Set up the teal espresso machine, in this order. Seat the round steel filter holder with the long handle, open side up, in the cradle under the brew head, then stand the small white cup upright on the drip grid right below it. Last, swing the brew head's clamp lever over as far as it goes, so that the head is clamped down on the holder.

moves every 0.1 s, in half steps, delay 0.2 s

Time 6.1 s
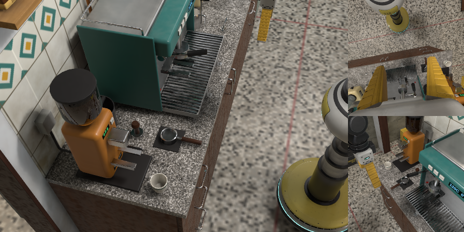C552 R568730524500600500471500404111e679668511

hold
R500506500
R500520500e500518500
R500536500e500536500
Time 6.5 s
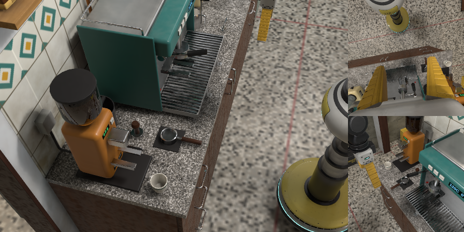C552 R568731524500600500471500404111e679668511

R500548500e500548500
R500548500e500546500
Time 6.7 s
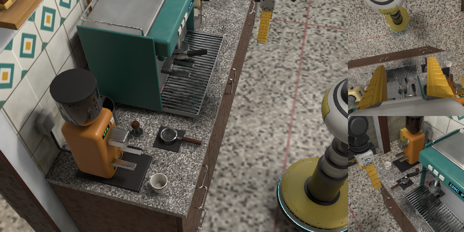C552 R568734524500600500471500404111e679671511

R500540500e500544500
R500526500e500534500
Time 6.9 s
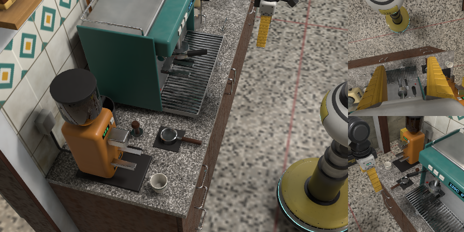C552 R568739524500600500471500404111e679676511

hold
hold
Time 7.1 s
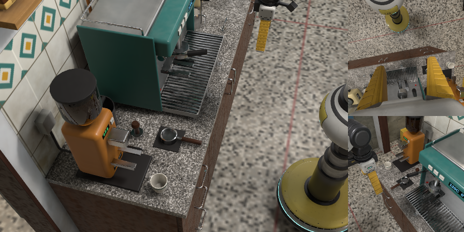C552 R568743524500600500471500404111e679680511

hold
hold
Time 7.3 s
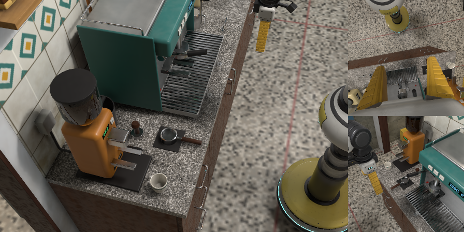C552 R568742524500600500471500404111e679680511

hold
R484520495501498506500
R466542489502496511500
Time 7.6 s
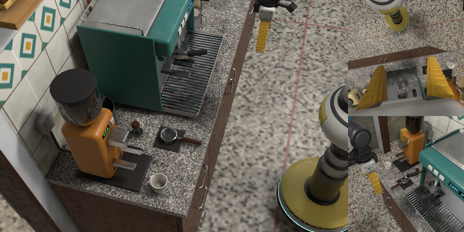C552 R568743524500600500471500404111e679680511

R445564483502496517500
R435576480503494522500
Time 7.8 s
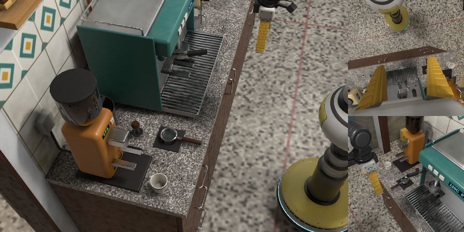C552 R566745524498600500472500404111e678680511

R431582478503492525500
R431582478503492525500
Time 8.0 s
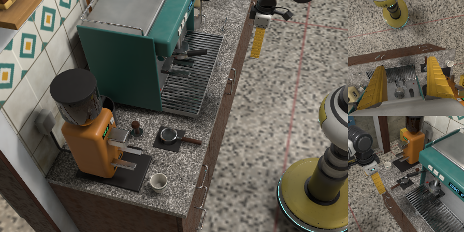C552 R560752522492600501473499404111e676680511

R429582478502494527500
R429582478501494526500
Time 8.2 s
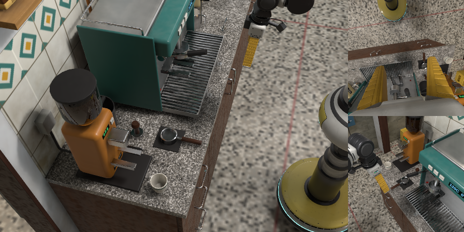C552 R553761520483599503476498403111e673680511

R430582480502492524500
R429582478503492525500
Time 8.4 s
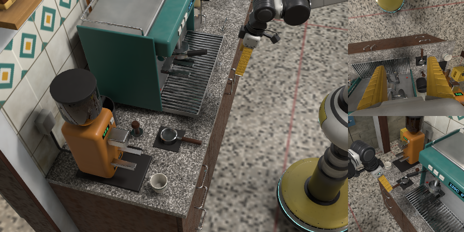C552 R546770518474597503478497402111e668681511

R429582478503494525500
R430582477502494527500
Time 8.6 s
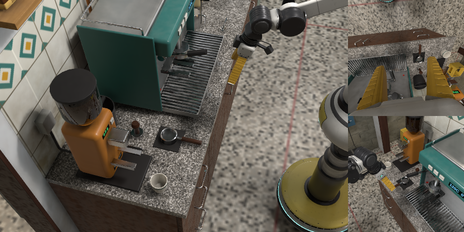C552 R538778516467594503481497402111e662681511

R431582478502492527500
R430582480503492525500
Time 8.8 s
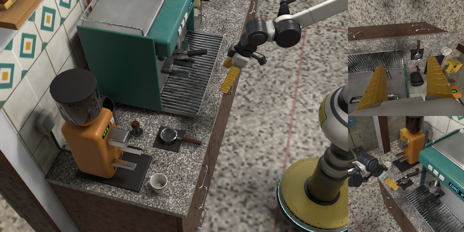C552 R531787513458591504484497401111e654683511

R429582478502492524500
R430584477502492524500
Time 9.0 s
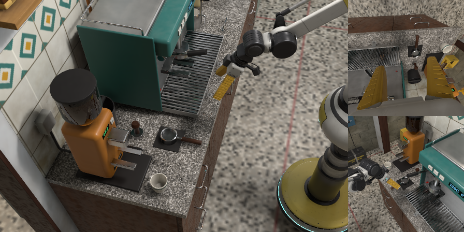C552 R524796511450586504487496401111e646686510

R429584478502492524500
R430582480502494524500
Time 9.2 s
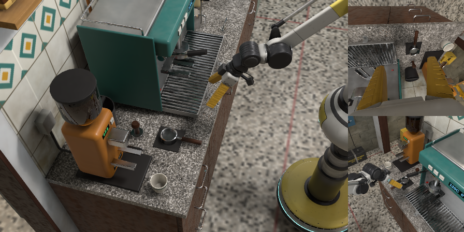C552 R516804509443582503490496401111e636690510

R431582478503494522500
R430582477505492524500
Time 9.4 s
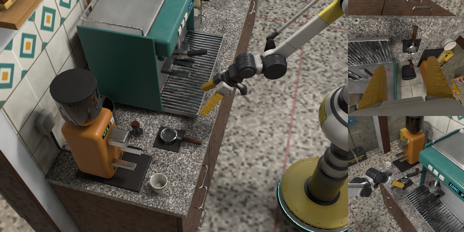C552 R509813507436577502493497400111e625696509

R431580478503492522500
R437576480501494521500
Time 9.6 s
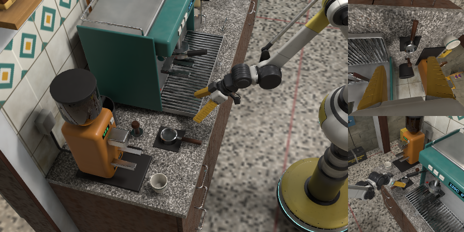C552 R502821505429571502495498400111e615704507

R451560485502496517500
R464544488502496514500
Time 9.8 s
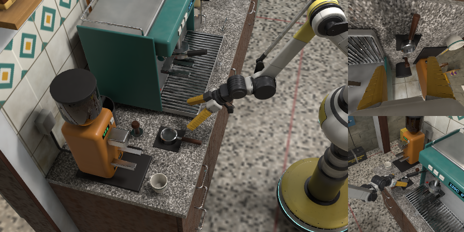C552 R494830503424565501498499400111e606713506

R479526491
R488514496499498504500
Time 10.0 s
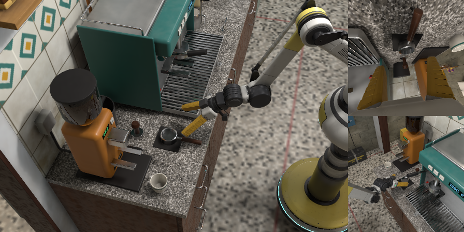C552 R489836501420560500499500400111e601719505

R494506498
R496504499
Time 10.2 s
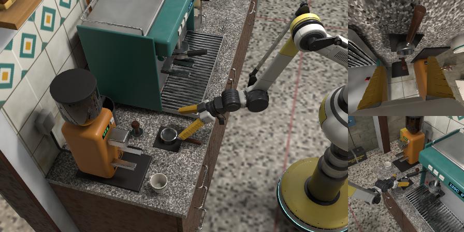C552 R487838501419558500500500400111e600722505

hold
hold
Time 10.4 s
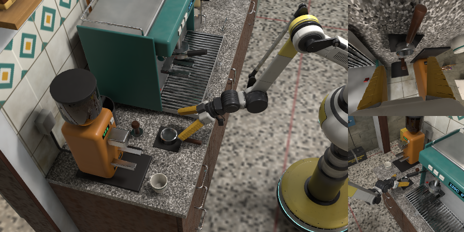C552 R487839501418557499501500400111e599722505

hold
R487522498500500500495
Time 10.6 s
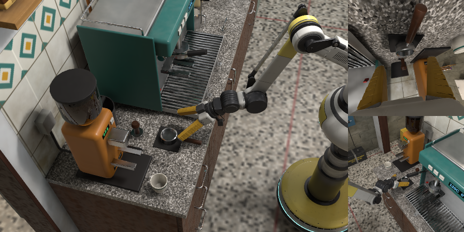C552 R487839501418557499501500400111e599722505

R471546495500500500490
R455564493
R452564494500498500489
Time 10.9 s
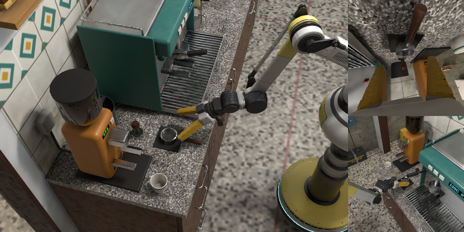C552 R485842500418557499501500400111e596727505

R456552494
R467536497500500500460
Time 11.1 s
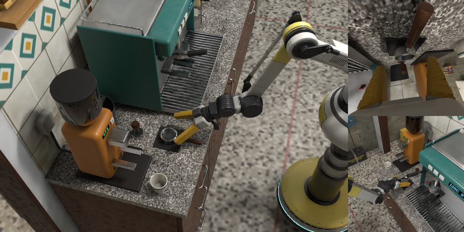C552 R480848500418557499501500400108e593734505

R481520498500500500460
R491508498500500500460
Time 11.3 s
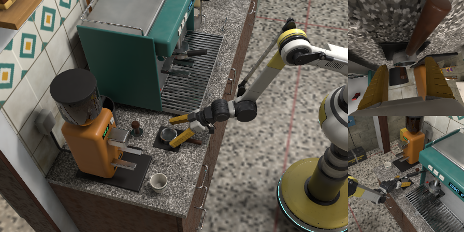C552 R476853499418557499501499400096e591739505

R496502499500500500490
R496502499500500500490
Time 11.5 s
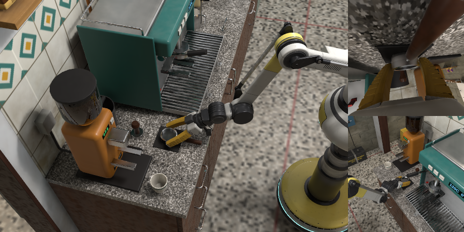C552 R474855499418557499501500400071e590740505

R498502499500500500490
hold
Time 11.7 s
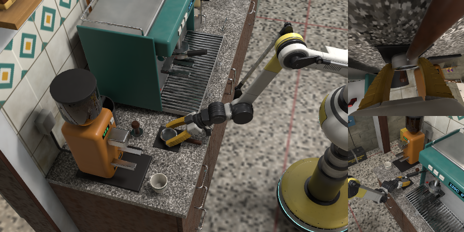C552 R474855499418557499501500400071e590740505

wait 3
R500476503
R503448510
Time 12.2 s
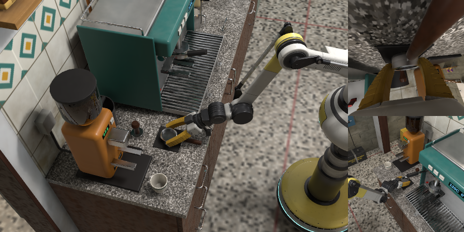C552 R474855499418557499501500400071e590740505

R513420520
R523406530
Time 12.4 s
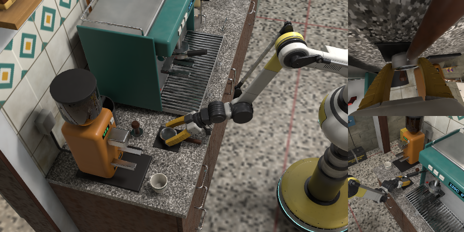C552 R474851500418557499501500400071e592736505

R531406541
R542414554
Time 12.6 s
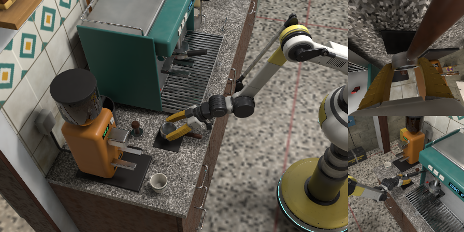C552 R476841503418558499501500400071e596728507

R549422565
R553432573
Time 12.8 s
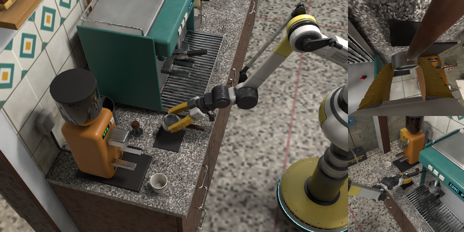C552 R480832508418558499501500400071e601720510

R552440580
R550446583
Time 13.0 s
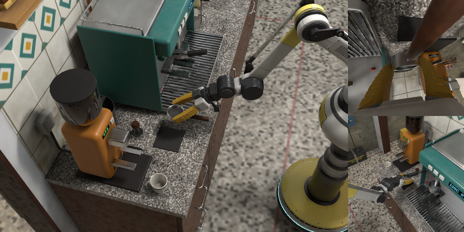C552 R486825515418557499501500400071e607712514

R549454588
R548460592
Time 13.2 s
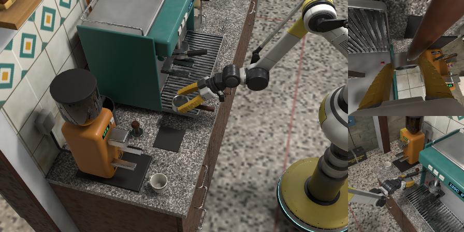C552 R491819524418557499501500400071e612707518

R545468597
R541476599
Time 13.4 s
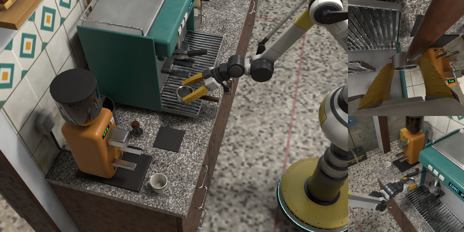C552 R497815533418557499501500400071e617703522

R540484603
R537490603
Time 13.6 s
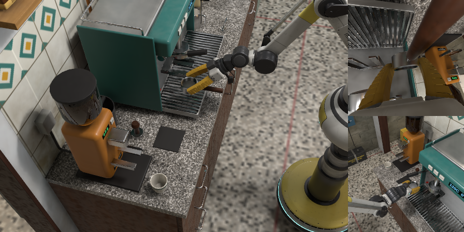C552 R501813543418557499501500400071e620701526

R534494604
R532498600
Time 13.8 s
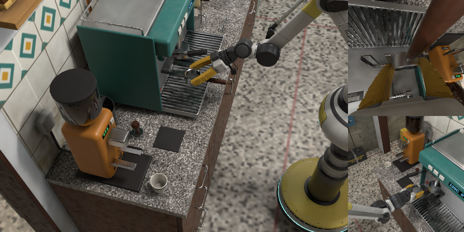C552 R505812554418557499501500400071e623700531

R525498582
R518498556
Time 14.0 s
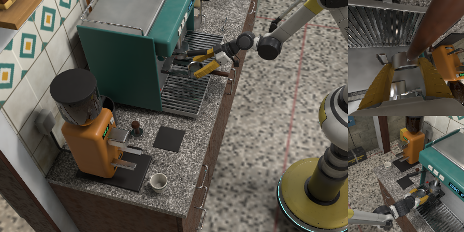C552 R509812564418557499502500400071e625700536

R512498534
R507498520
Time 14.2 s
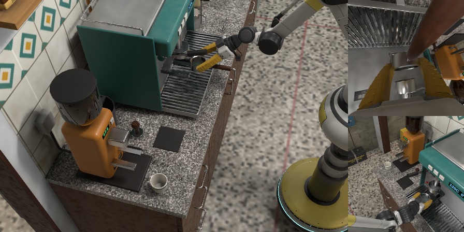C552 R511812571418557499501500400071e626701539

R503498512
R501498506
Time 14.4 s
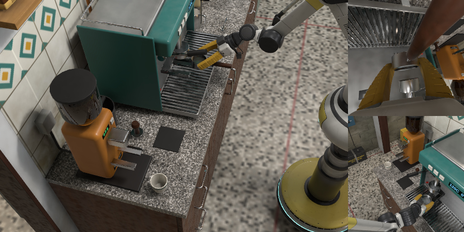C552 R512812573418557499501500400071e626701540

R502498501
hold
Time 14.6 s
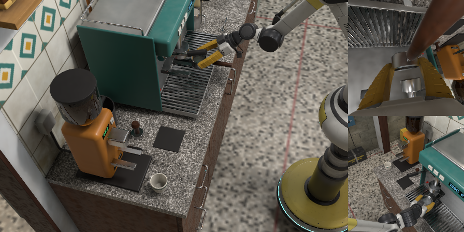C552 R512812574418557499501500400071e626701540

hold
hold
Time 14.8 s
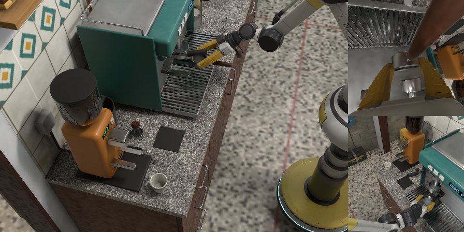C552 R512812574418557499501500400071e626701540

R477498497
R451500498499500502500
R430502497
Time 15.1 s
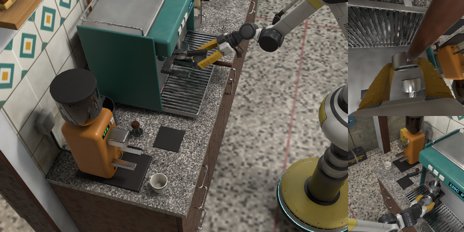C552 R512812574418557499501500400071e625701540

R425504496500500503500
R431506495
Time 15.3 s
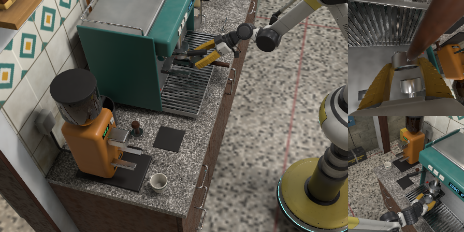C552 R505812574418557499501499400071e622704540

R438510498
R460516500
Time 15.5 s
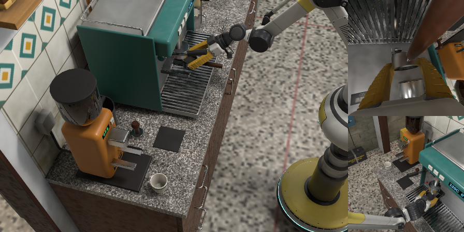C552 R497813574417556499501500400071e618707540

R484520501500502500523
R498516499
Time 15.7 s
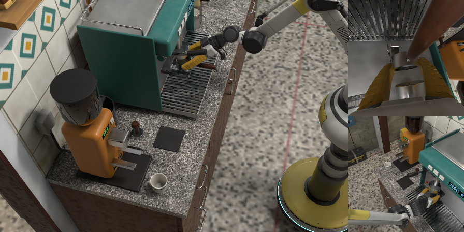C552 R491814574417556499501500400071e615710541

R500508500500500500500
hold
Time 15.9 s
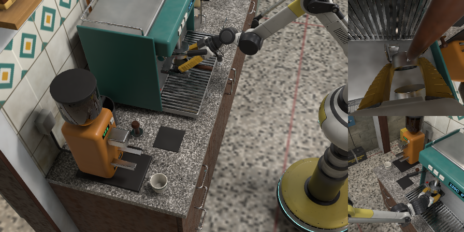C552 R490817574417556499501500400071e614712541

hold
hold
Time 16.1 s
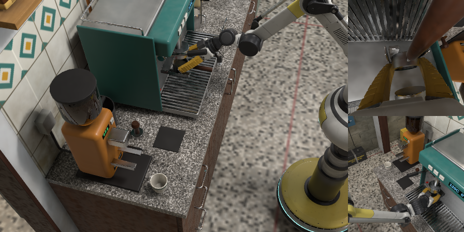C552 R490817574417556499501500400076e614712541

hold
hold
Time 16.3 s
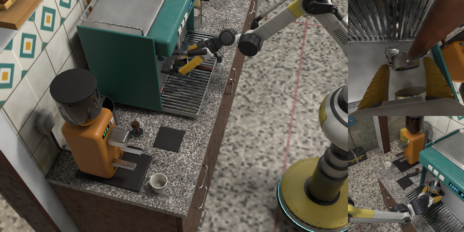C552 R490817574417556499501500400095e614712541

hold
R524486501
R550472500
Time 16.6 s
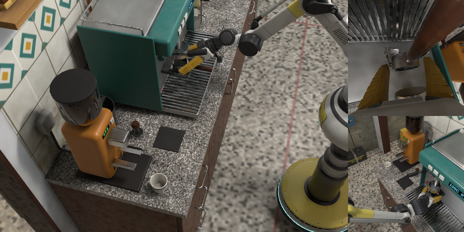C552 R490817574417556499501500400095e614712541

R570460493
R569460479502500501505
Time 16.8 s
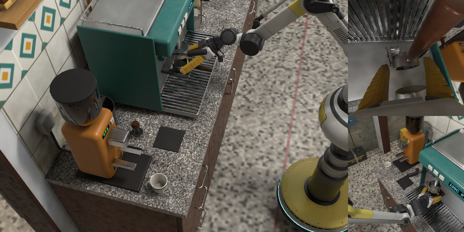C552 R495814574417556499501500400095e617708541

R539478442500500503500
R505498408500498503510
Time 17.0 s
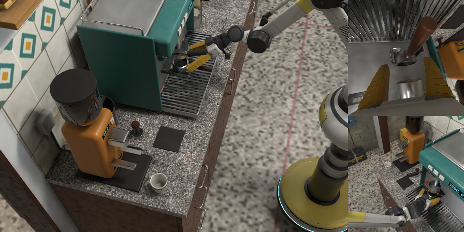C552 R502810572417555500501500400095e622703539

R480512387499498502500
R474514385499498504507
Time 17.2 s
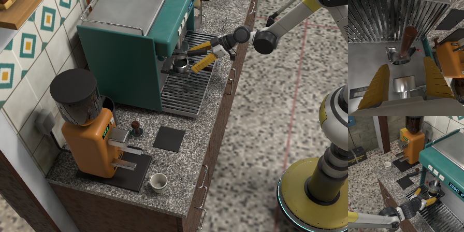C552 R503809563416554499501500400101e623701535

R478514387
R479516389500498503500
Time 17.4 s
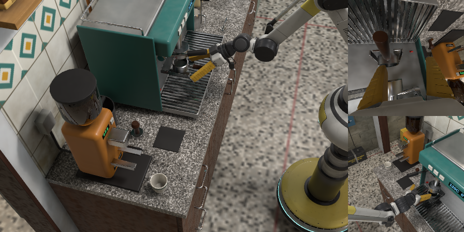C552 R500811551415553499501500400108e620702530

R476520389499498502500
R475520391499498504503
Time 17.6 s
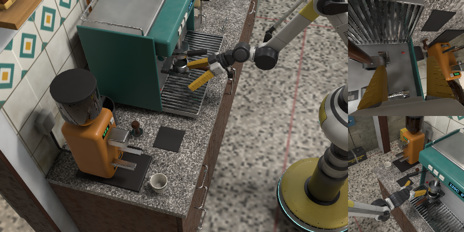C552 R498813540415552499502500400108e618703525

R475520391
R475522391499498504500
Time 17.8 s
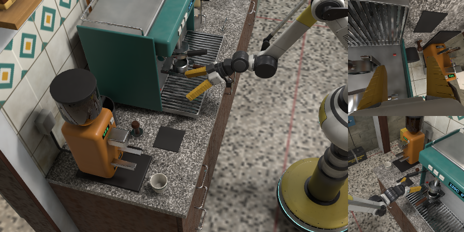C552 R495815528414551498502500400111e615705520

R475524388
R475526391499498502500
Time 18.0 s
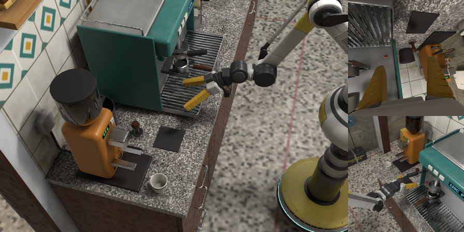C552 R492817517413550498502500400111e612707515

R474524392500498503500
R474524392499498504500
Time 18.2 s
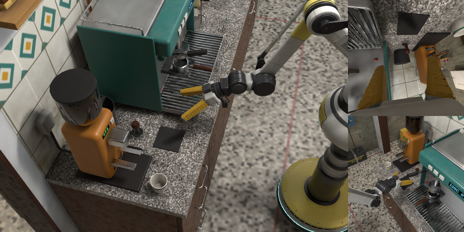C552 R489820506413549498503500400111e609710509

R474524392
R475524391499498504500
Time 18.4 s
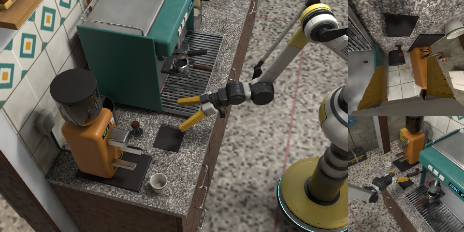C552 R486822495412548497503500400111e606713503

R475524391
R475524391499498504500
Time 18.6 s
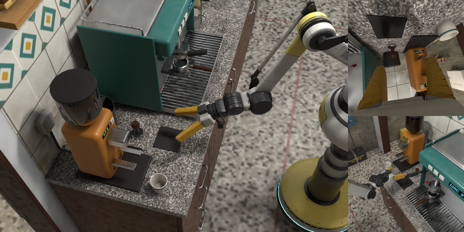C552 R483825483412547497503500400111e604717497

R476524393
R474526392500498503500
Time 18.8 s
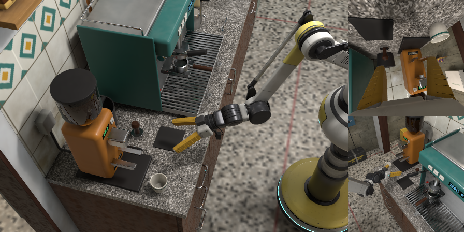C552 R480827472411546497504500400111e602722491

R476524393500498503500
R476524393499498504500
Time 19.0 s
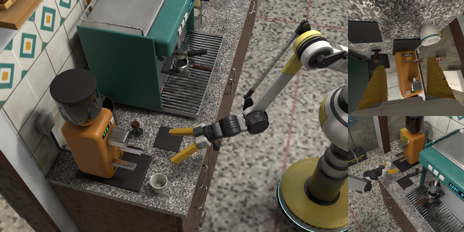C552 R478830461411545496504500400111e601726485

R480520414
R486514439
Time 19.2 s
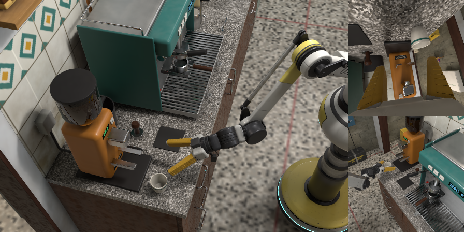C552 R475832450410543496505500400111e600732479

R492508461
R495504476499498502500
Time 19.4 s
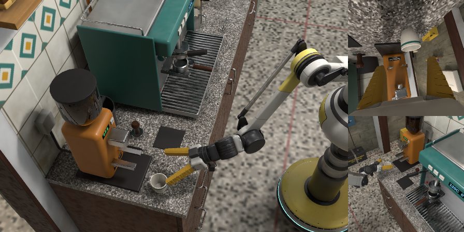C552 R473834443410543496505500400111e599735476

R497504488
R499502494
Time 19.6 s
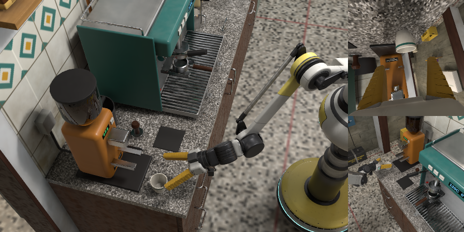C552 R472834440410543495505500400111e599737475

R500500497
hold
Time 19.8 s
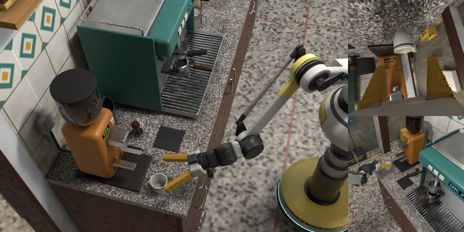C552 R472835439410542495505500400111e599737475

hold
R490524500500500500495
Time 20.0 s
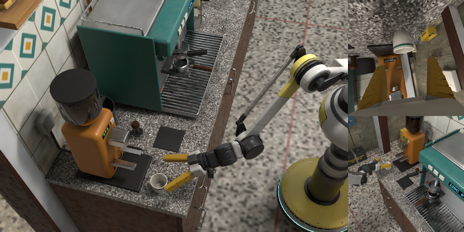C552 R472835439410542495505500400111e599737474

R481548498500500500488
R471572498
R467576497500500500487
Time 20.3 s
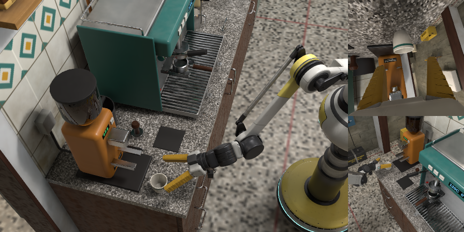C552 R471838439410542495505500400111e597742474

R470562497
R475538496500500500460
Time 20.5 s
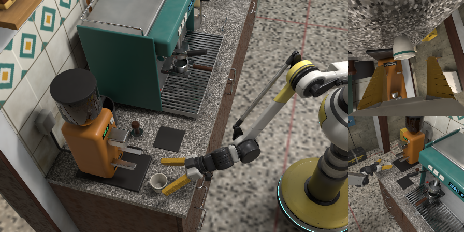C552 R468845439409542495505500400102e595750474

R484520498500500500460
R493510500501500498460
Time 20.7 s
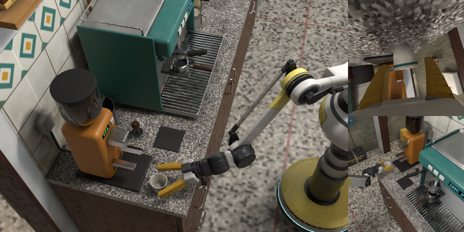C552 R464851439409542495505500400094e593756473

R497504500501500498460
R499504502500500500490
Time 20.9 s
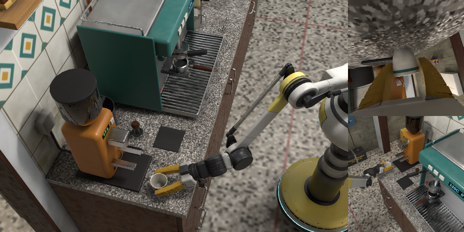C552 R463852439409542495505500400062e593757473

R499502502500500500490
R500502500501500498490
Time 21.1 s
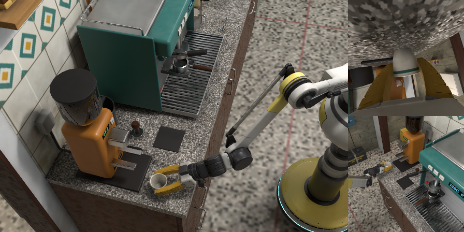C552 R463852439409542495505500400062e593757474

hold
hold
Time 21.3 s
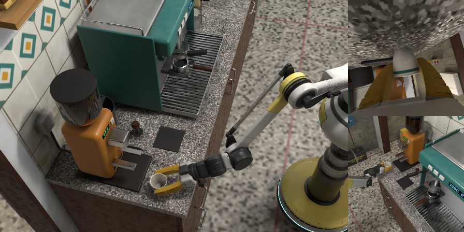C552 R463853439409542495505500400061e593757474

hold
hold
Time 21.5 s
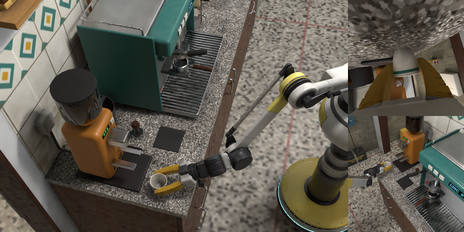C552 R463852439409542495505500400061e593757474

R503476510
R507448520500502500500
R516426542500508500500
R524424564500514500500
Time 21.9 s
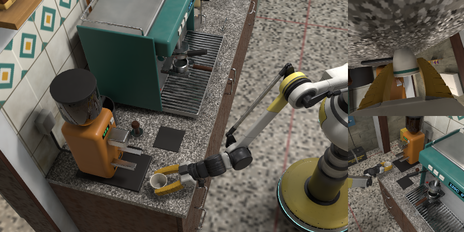C552 R463850440410542495505500400061e594752475

R529446587500526500500
R534468604499536502500
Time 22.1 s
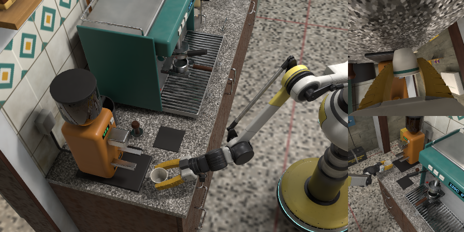C552 R465842445410543498502500400061e596743477

R538484609500542503500
R538490609502542501500
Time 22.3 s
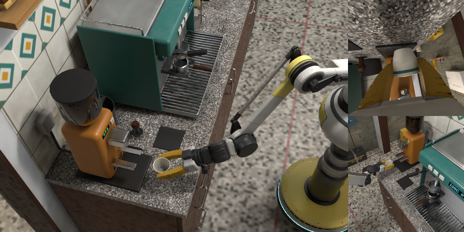C552 R469837454410543507493500400061e597738479

R538490612501544498500
R538490612501544498500
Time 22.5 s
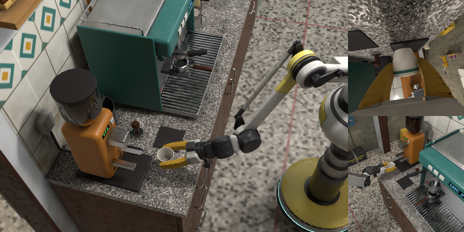C552 R473835465411542519479499402061e598735480

R538492615502544501500
R538492615502544501500
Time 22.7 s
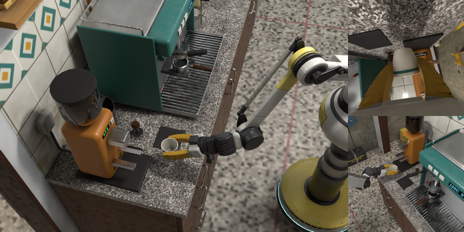C552 R477834476415543532465499406061e598733482

R537494616500544500500
R535496612501544498500
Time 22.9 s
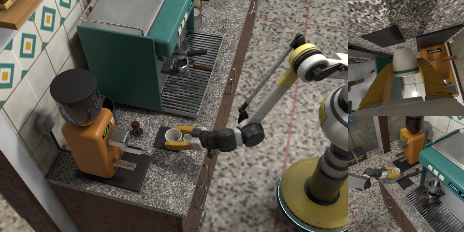C552 R481834488421542544452499413061e598732484

R534500614501544498500
R531500614503544500500
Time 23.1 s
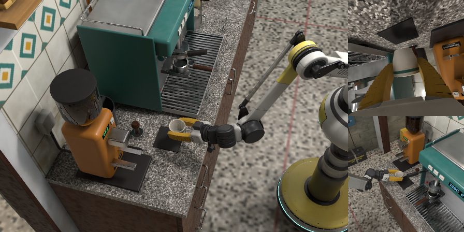C552 R485833500428543555439499421061e598731486

R531502614502542501500
R530502613500542500500
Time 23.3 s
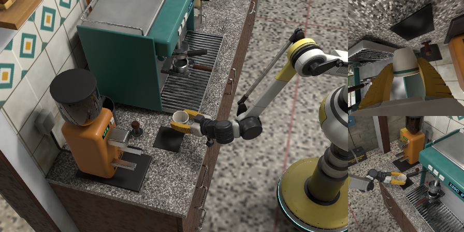C552 R489833511437543565428500431061e597732489

R530502613500542500500
R528502605500540500500
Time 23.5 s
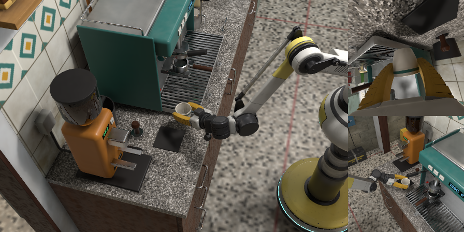C552 R493833523447542574419500442061e595732493

R525502587502532501500
R518500562501524498500
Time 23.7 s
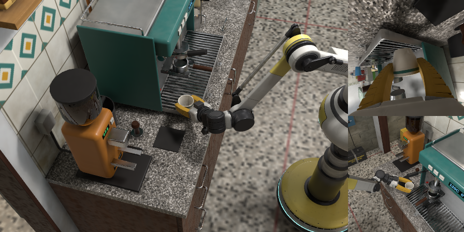C552 R496833534458543580411499454061e594734497

R509500537501516498500
R504500521
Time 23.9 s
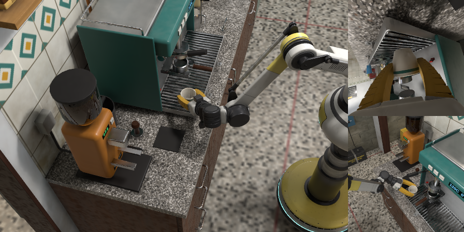C552 R498834543467542584407499464061e593735499

hold
R503500502
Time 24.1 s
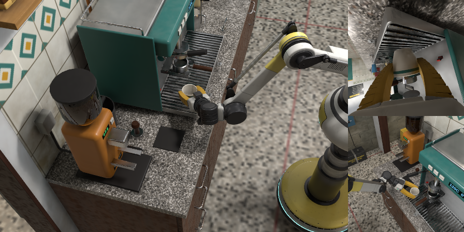C552 R499834546471543586405500468061e592736500

hold
R500500500500502500500
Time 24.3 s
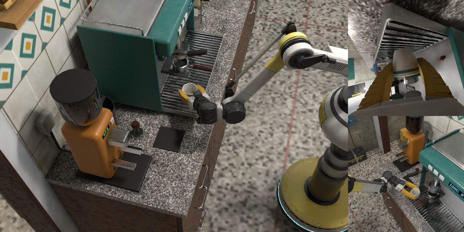C552 R499833547471542586405500468061e592735500

hold
hold
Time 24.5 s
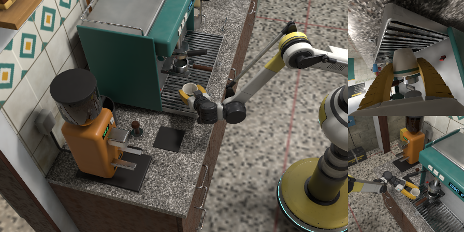C552 R500834547471542586405500468061e592736500

R493504520
R486510542
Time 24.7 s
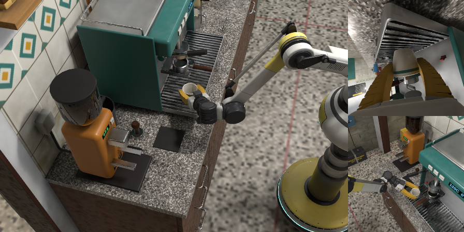C552 R500834547472542586405500469061e592736500

R479514564
R475514572
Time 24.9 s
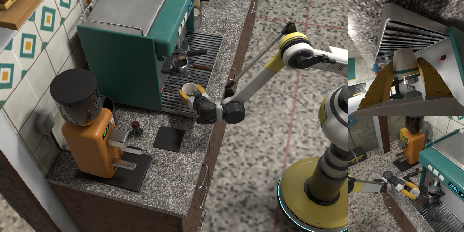C552 R499834549472542586405500469061e592737502

R476512575
R475508572
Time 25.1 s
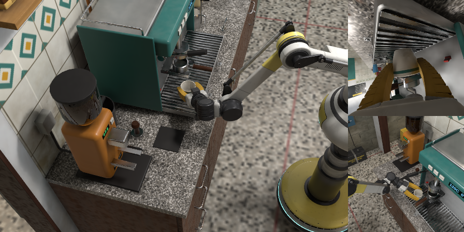C552 R497836556473542586405500470061e590739506

R475506572
R477506563
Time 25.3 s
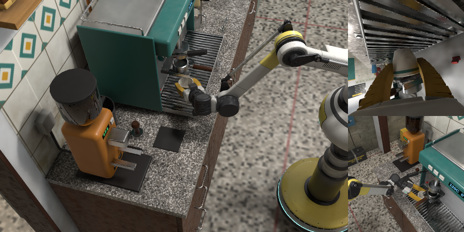C552 R494837564473543586405500470061e589741510

R485512546
R492516524502498501531
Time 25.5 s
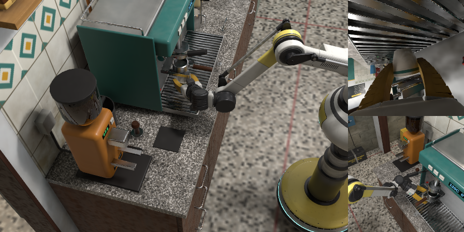C552 R492838571473543586405500470061e589743514

R498514506
R500506500
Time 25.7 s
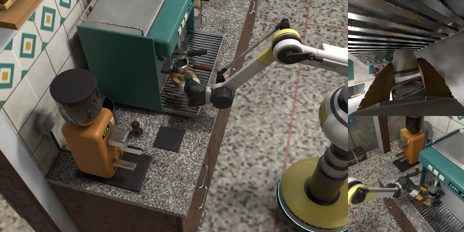C552 R490839576472543586405500469061e588745516

R500504500
hold
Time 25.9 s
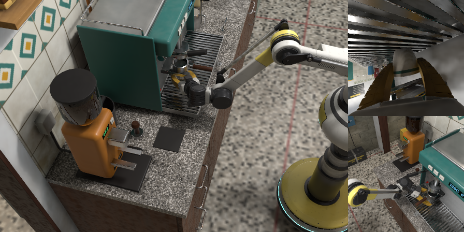C552 R490840576472542586405500469061e588746516

hold
hold
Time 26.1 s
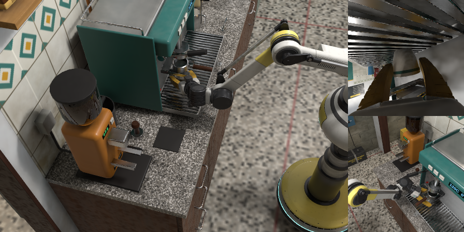C552 R490841576472542586405500469093e588746516

hold
hold
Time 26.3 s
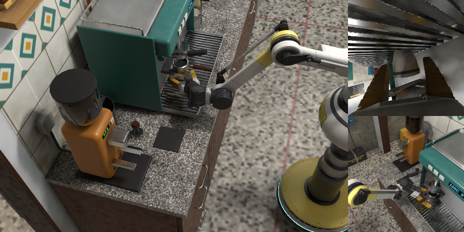C552 R490840576472542586405500469093e588746516

R508496476
R518494451
R527492422
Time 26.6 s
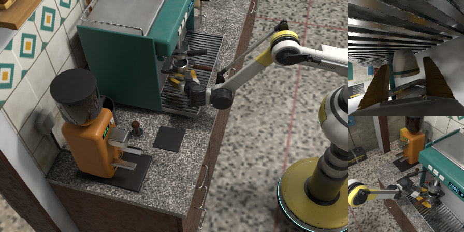C552 R491840575472542586405500469093e588746515

R531488413500500500493
R530478407
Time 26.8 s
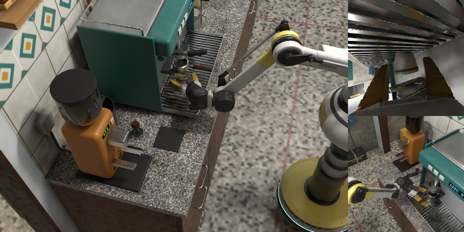C552 R493839567471542586405500468093e589743511

R527466405502502501478
R523448410504502501500
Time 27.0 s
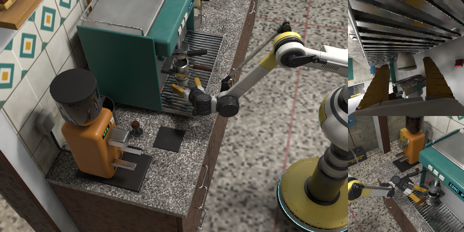C552 R496838558471542586405500468093e590740506

R516432419506502502468
R512418428506502502500
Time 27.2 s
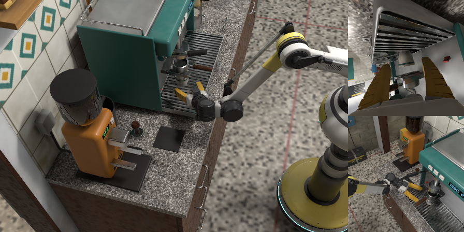C552 R498833548471540587405499468071e592736501

R509412439509500502483
R506406452509500502500
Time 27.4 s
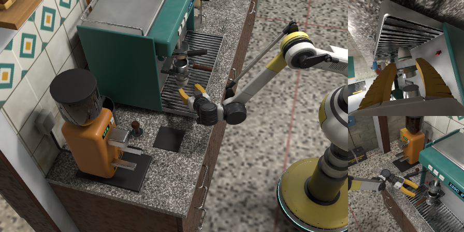C552 R500824540471539588405499469055e595731497

R506398462510500503488
R505394476509502504500
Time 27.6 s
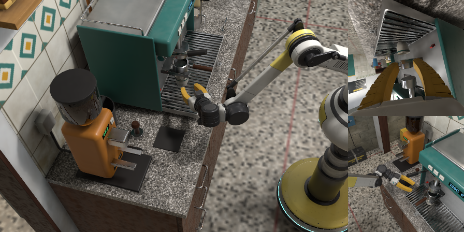C552 R500815535470536589405500468041e599726494

R502390487509500504491
R502388494510500503500
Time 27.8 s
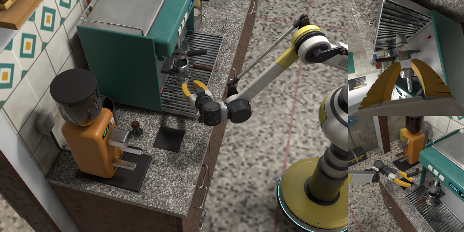C552 R501804532470533590405500469030e602720493

R501390498510500503490
R500390500510500503500
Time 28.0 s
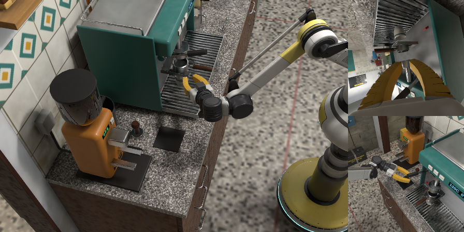C552 R501792531470530590405500469022e607715493

R500390503510500503494
R503392512509500504500
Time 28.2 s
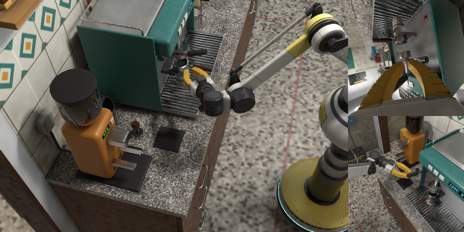C552 R501781531470527591405500469013e611710494

R505400524509500504495
R507424550
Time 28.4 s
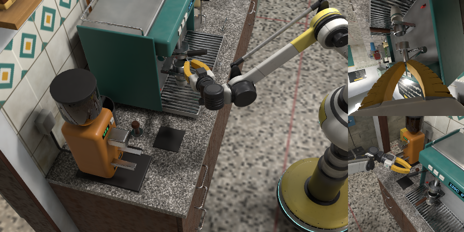C552 R502770531470525592405500469005e615706495

R510452570506500502500
R509478567
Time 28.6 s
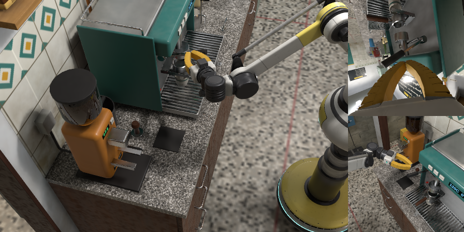C552 R502761535470523592405500469000e619702498

R507494550
R504500531
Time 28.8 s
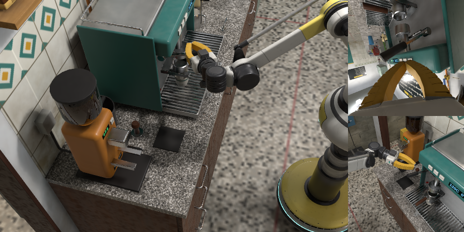C552 R504758543469522593405499469000e621700500

R501502518
hold
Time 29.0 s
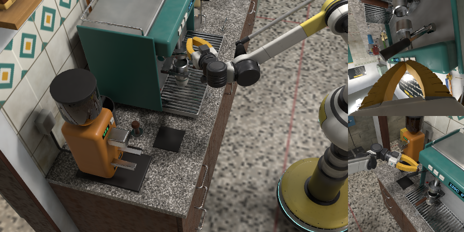C552 R504759546469521593405500469000e621699502

R500500503
hold
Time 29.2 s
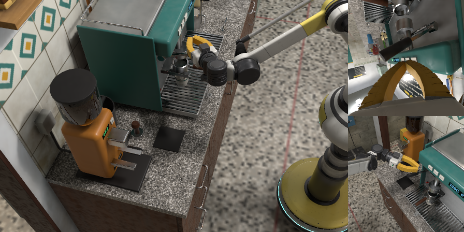C552 R504759547469521593405500469000e621699502

hold
R508520499
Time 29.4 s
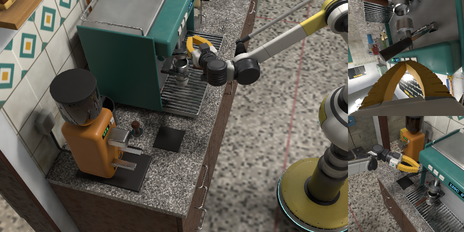C552 R504759548469521593405500469000e621699502

R516544495
R523564493
R527574491
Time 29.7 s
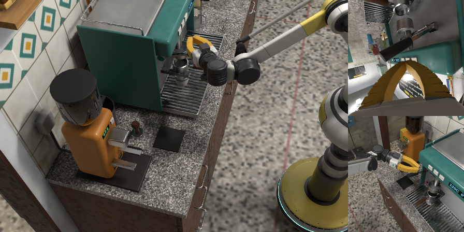C552 R505761547469521593405500469000e620700502

R526586492
R520594493
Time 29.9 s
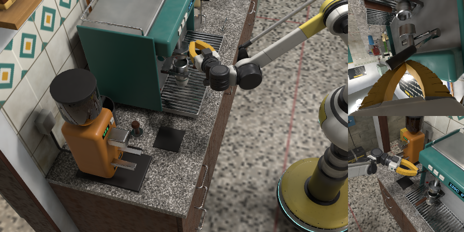C552 R508768547469520593405500469000e619701501

R511596496
R501598498
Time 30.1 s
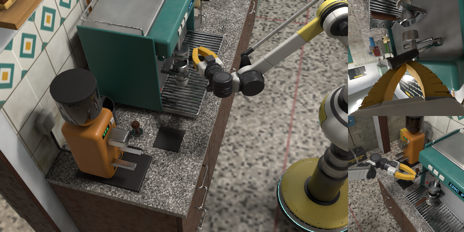C552 R511777546469520593405500468000e615705500

R490598503
R481594505
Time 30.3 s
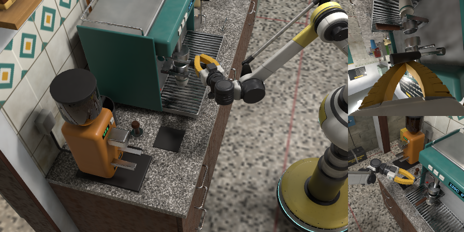C552 R511787545469520593405499468000e610710499

R475582506
R472568507
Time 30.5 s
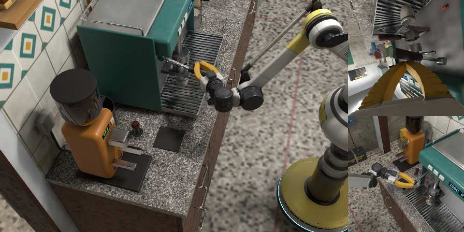C552 R510797546469520593405499469000e604717498

R474550505
R476538505
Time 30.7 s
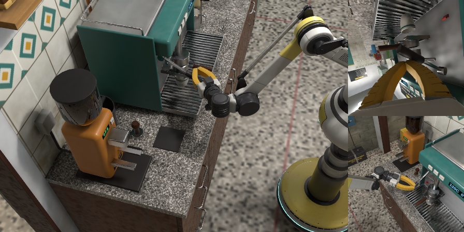C552 R507805547469520593405499469000e600723498

R479530504
R484524505
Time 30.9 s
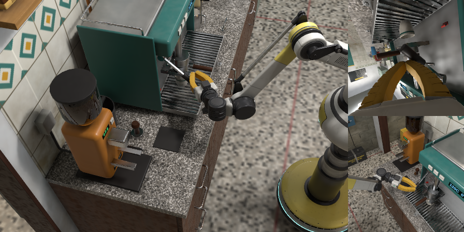C552 R505810547470520593405499469000e597727499

R489514504
R492512504
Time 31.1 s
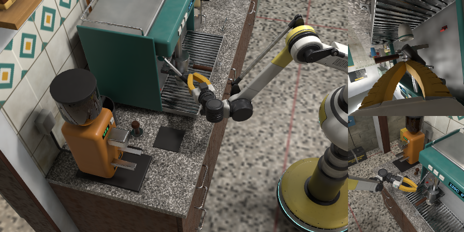C552 R503812548470520593405499469000e596729499

hold
hold
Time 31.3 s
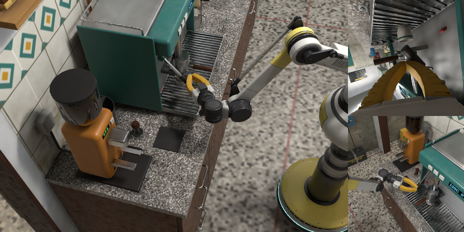C552 R503813548469520593405499469000e596729499

R512492497
R531476486500500497534
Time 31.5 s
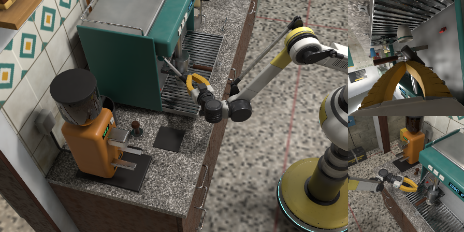C552 R503813548469520593405499469000e596729499

R549462462
R559458439500500500540
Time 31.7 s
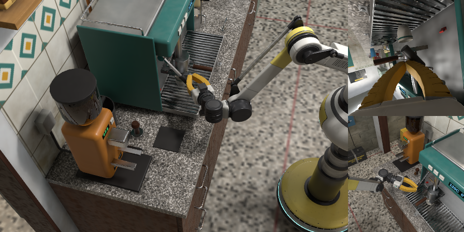C552 R504812547469521593405499469000e598726498

R555464421500500500540
R546472420501502498540
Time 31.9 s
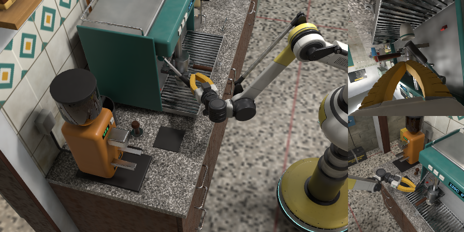C552 R510808543469521593405500468000e602721495

R537480435501502498540
R527486455502502501540
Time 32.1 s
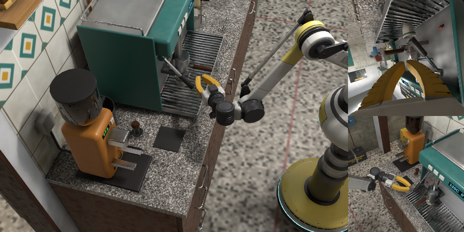C552 R515804534469521593405500468029e605717491

R515492474500502500539
R508494483
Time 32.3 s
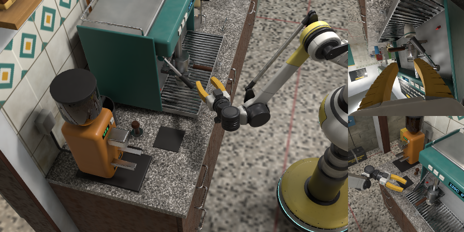C552 R518802528469521593405500468064e607716489

hold
hold
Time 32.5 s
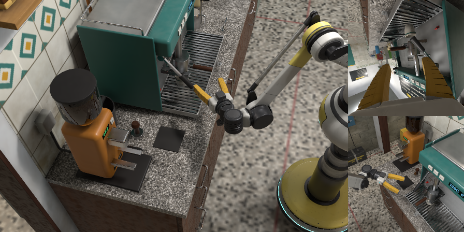C552 R519802526469521593405500469096e608715488

hold
hold
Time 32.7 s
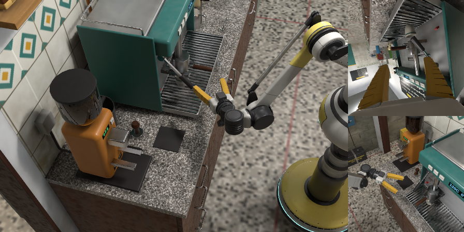C552 R520801525470521593405500469096e608715488

hold
hold
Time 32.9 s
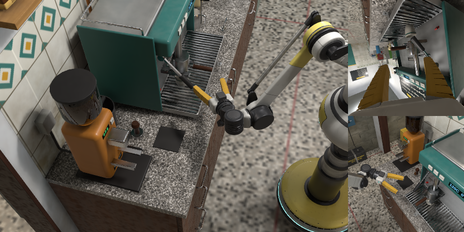C552 R520801525470521593405500469096e608715488

hold
hold
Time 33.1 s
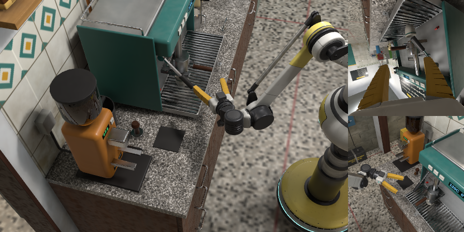C552 R520801525470521593405500469096e608715488

hold
hold
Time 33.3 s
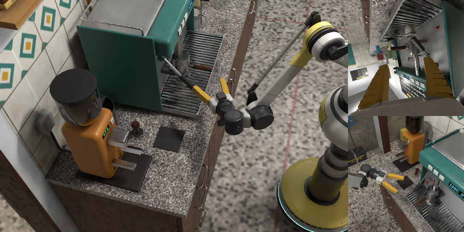C552 R520801525470521593405500469096e608715488

hold
hold
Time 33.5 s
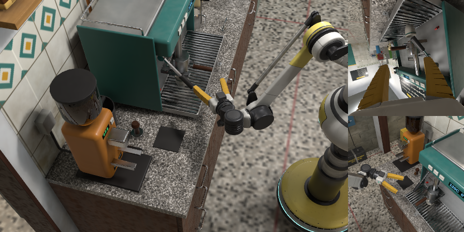C552 R520801525470521593405500469096e608715488

done
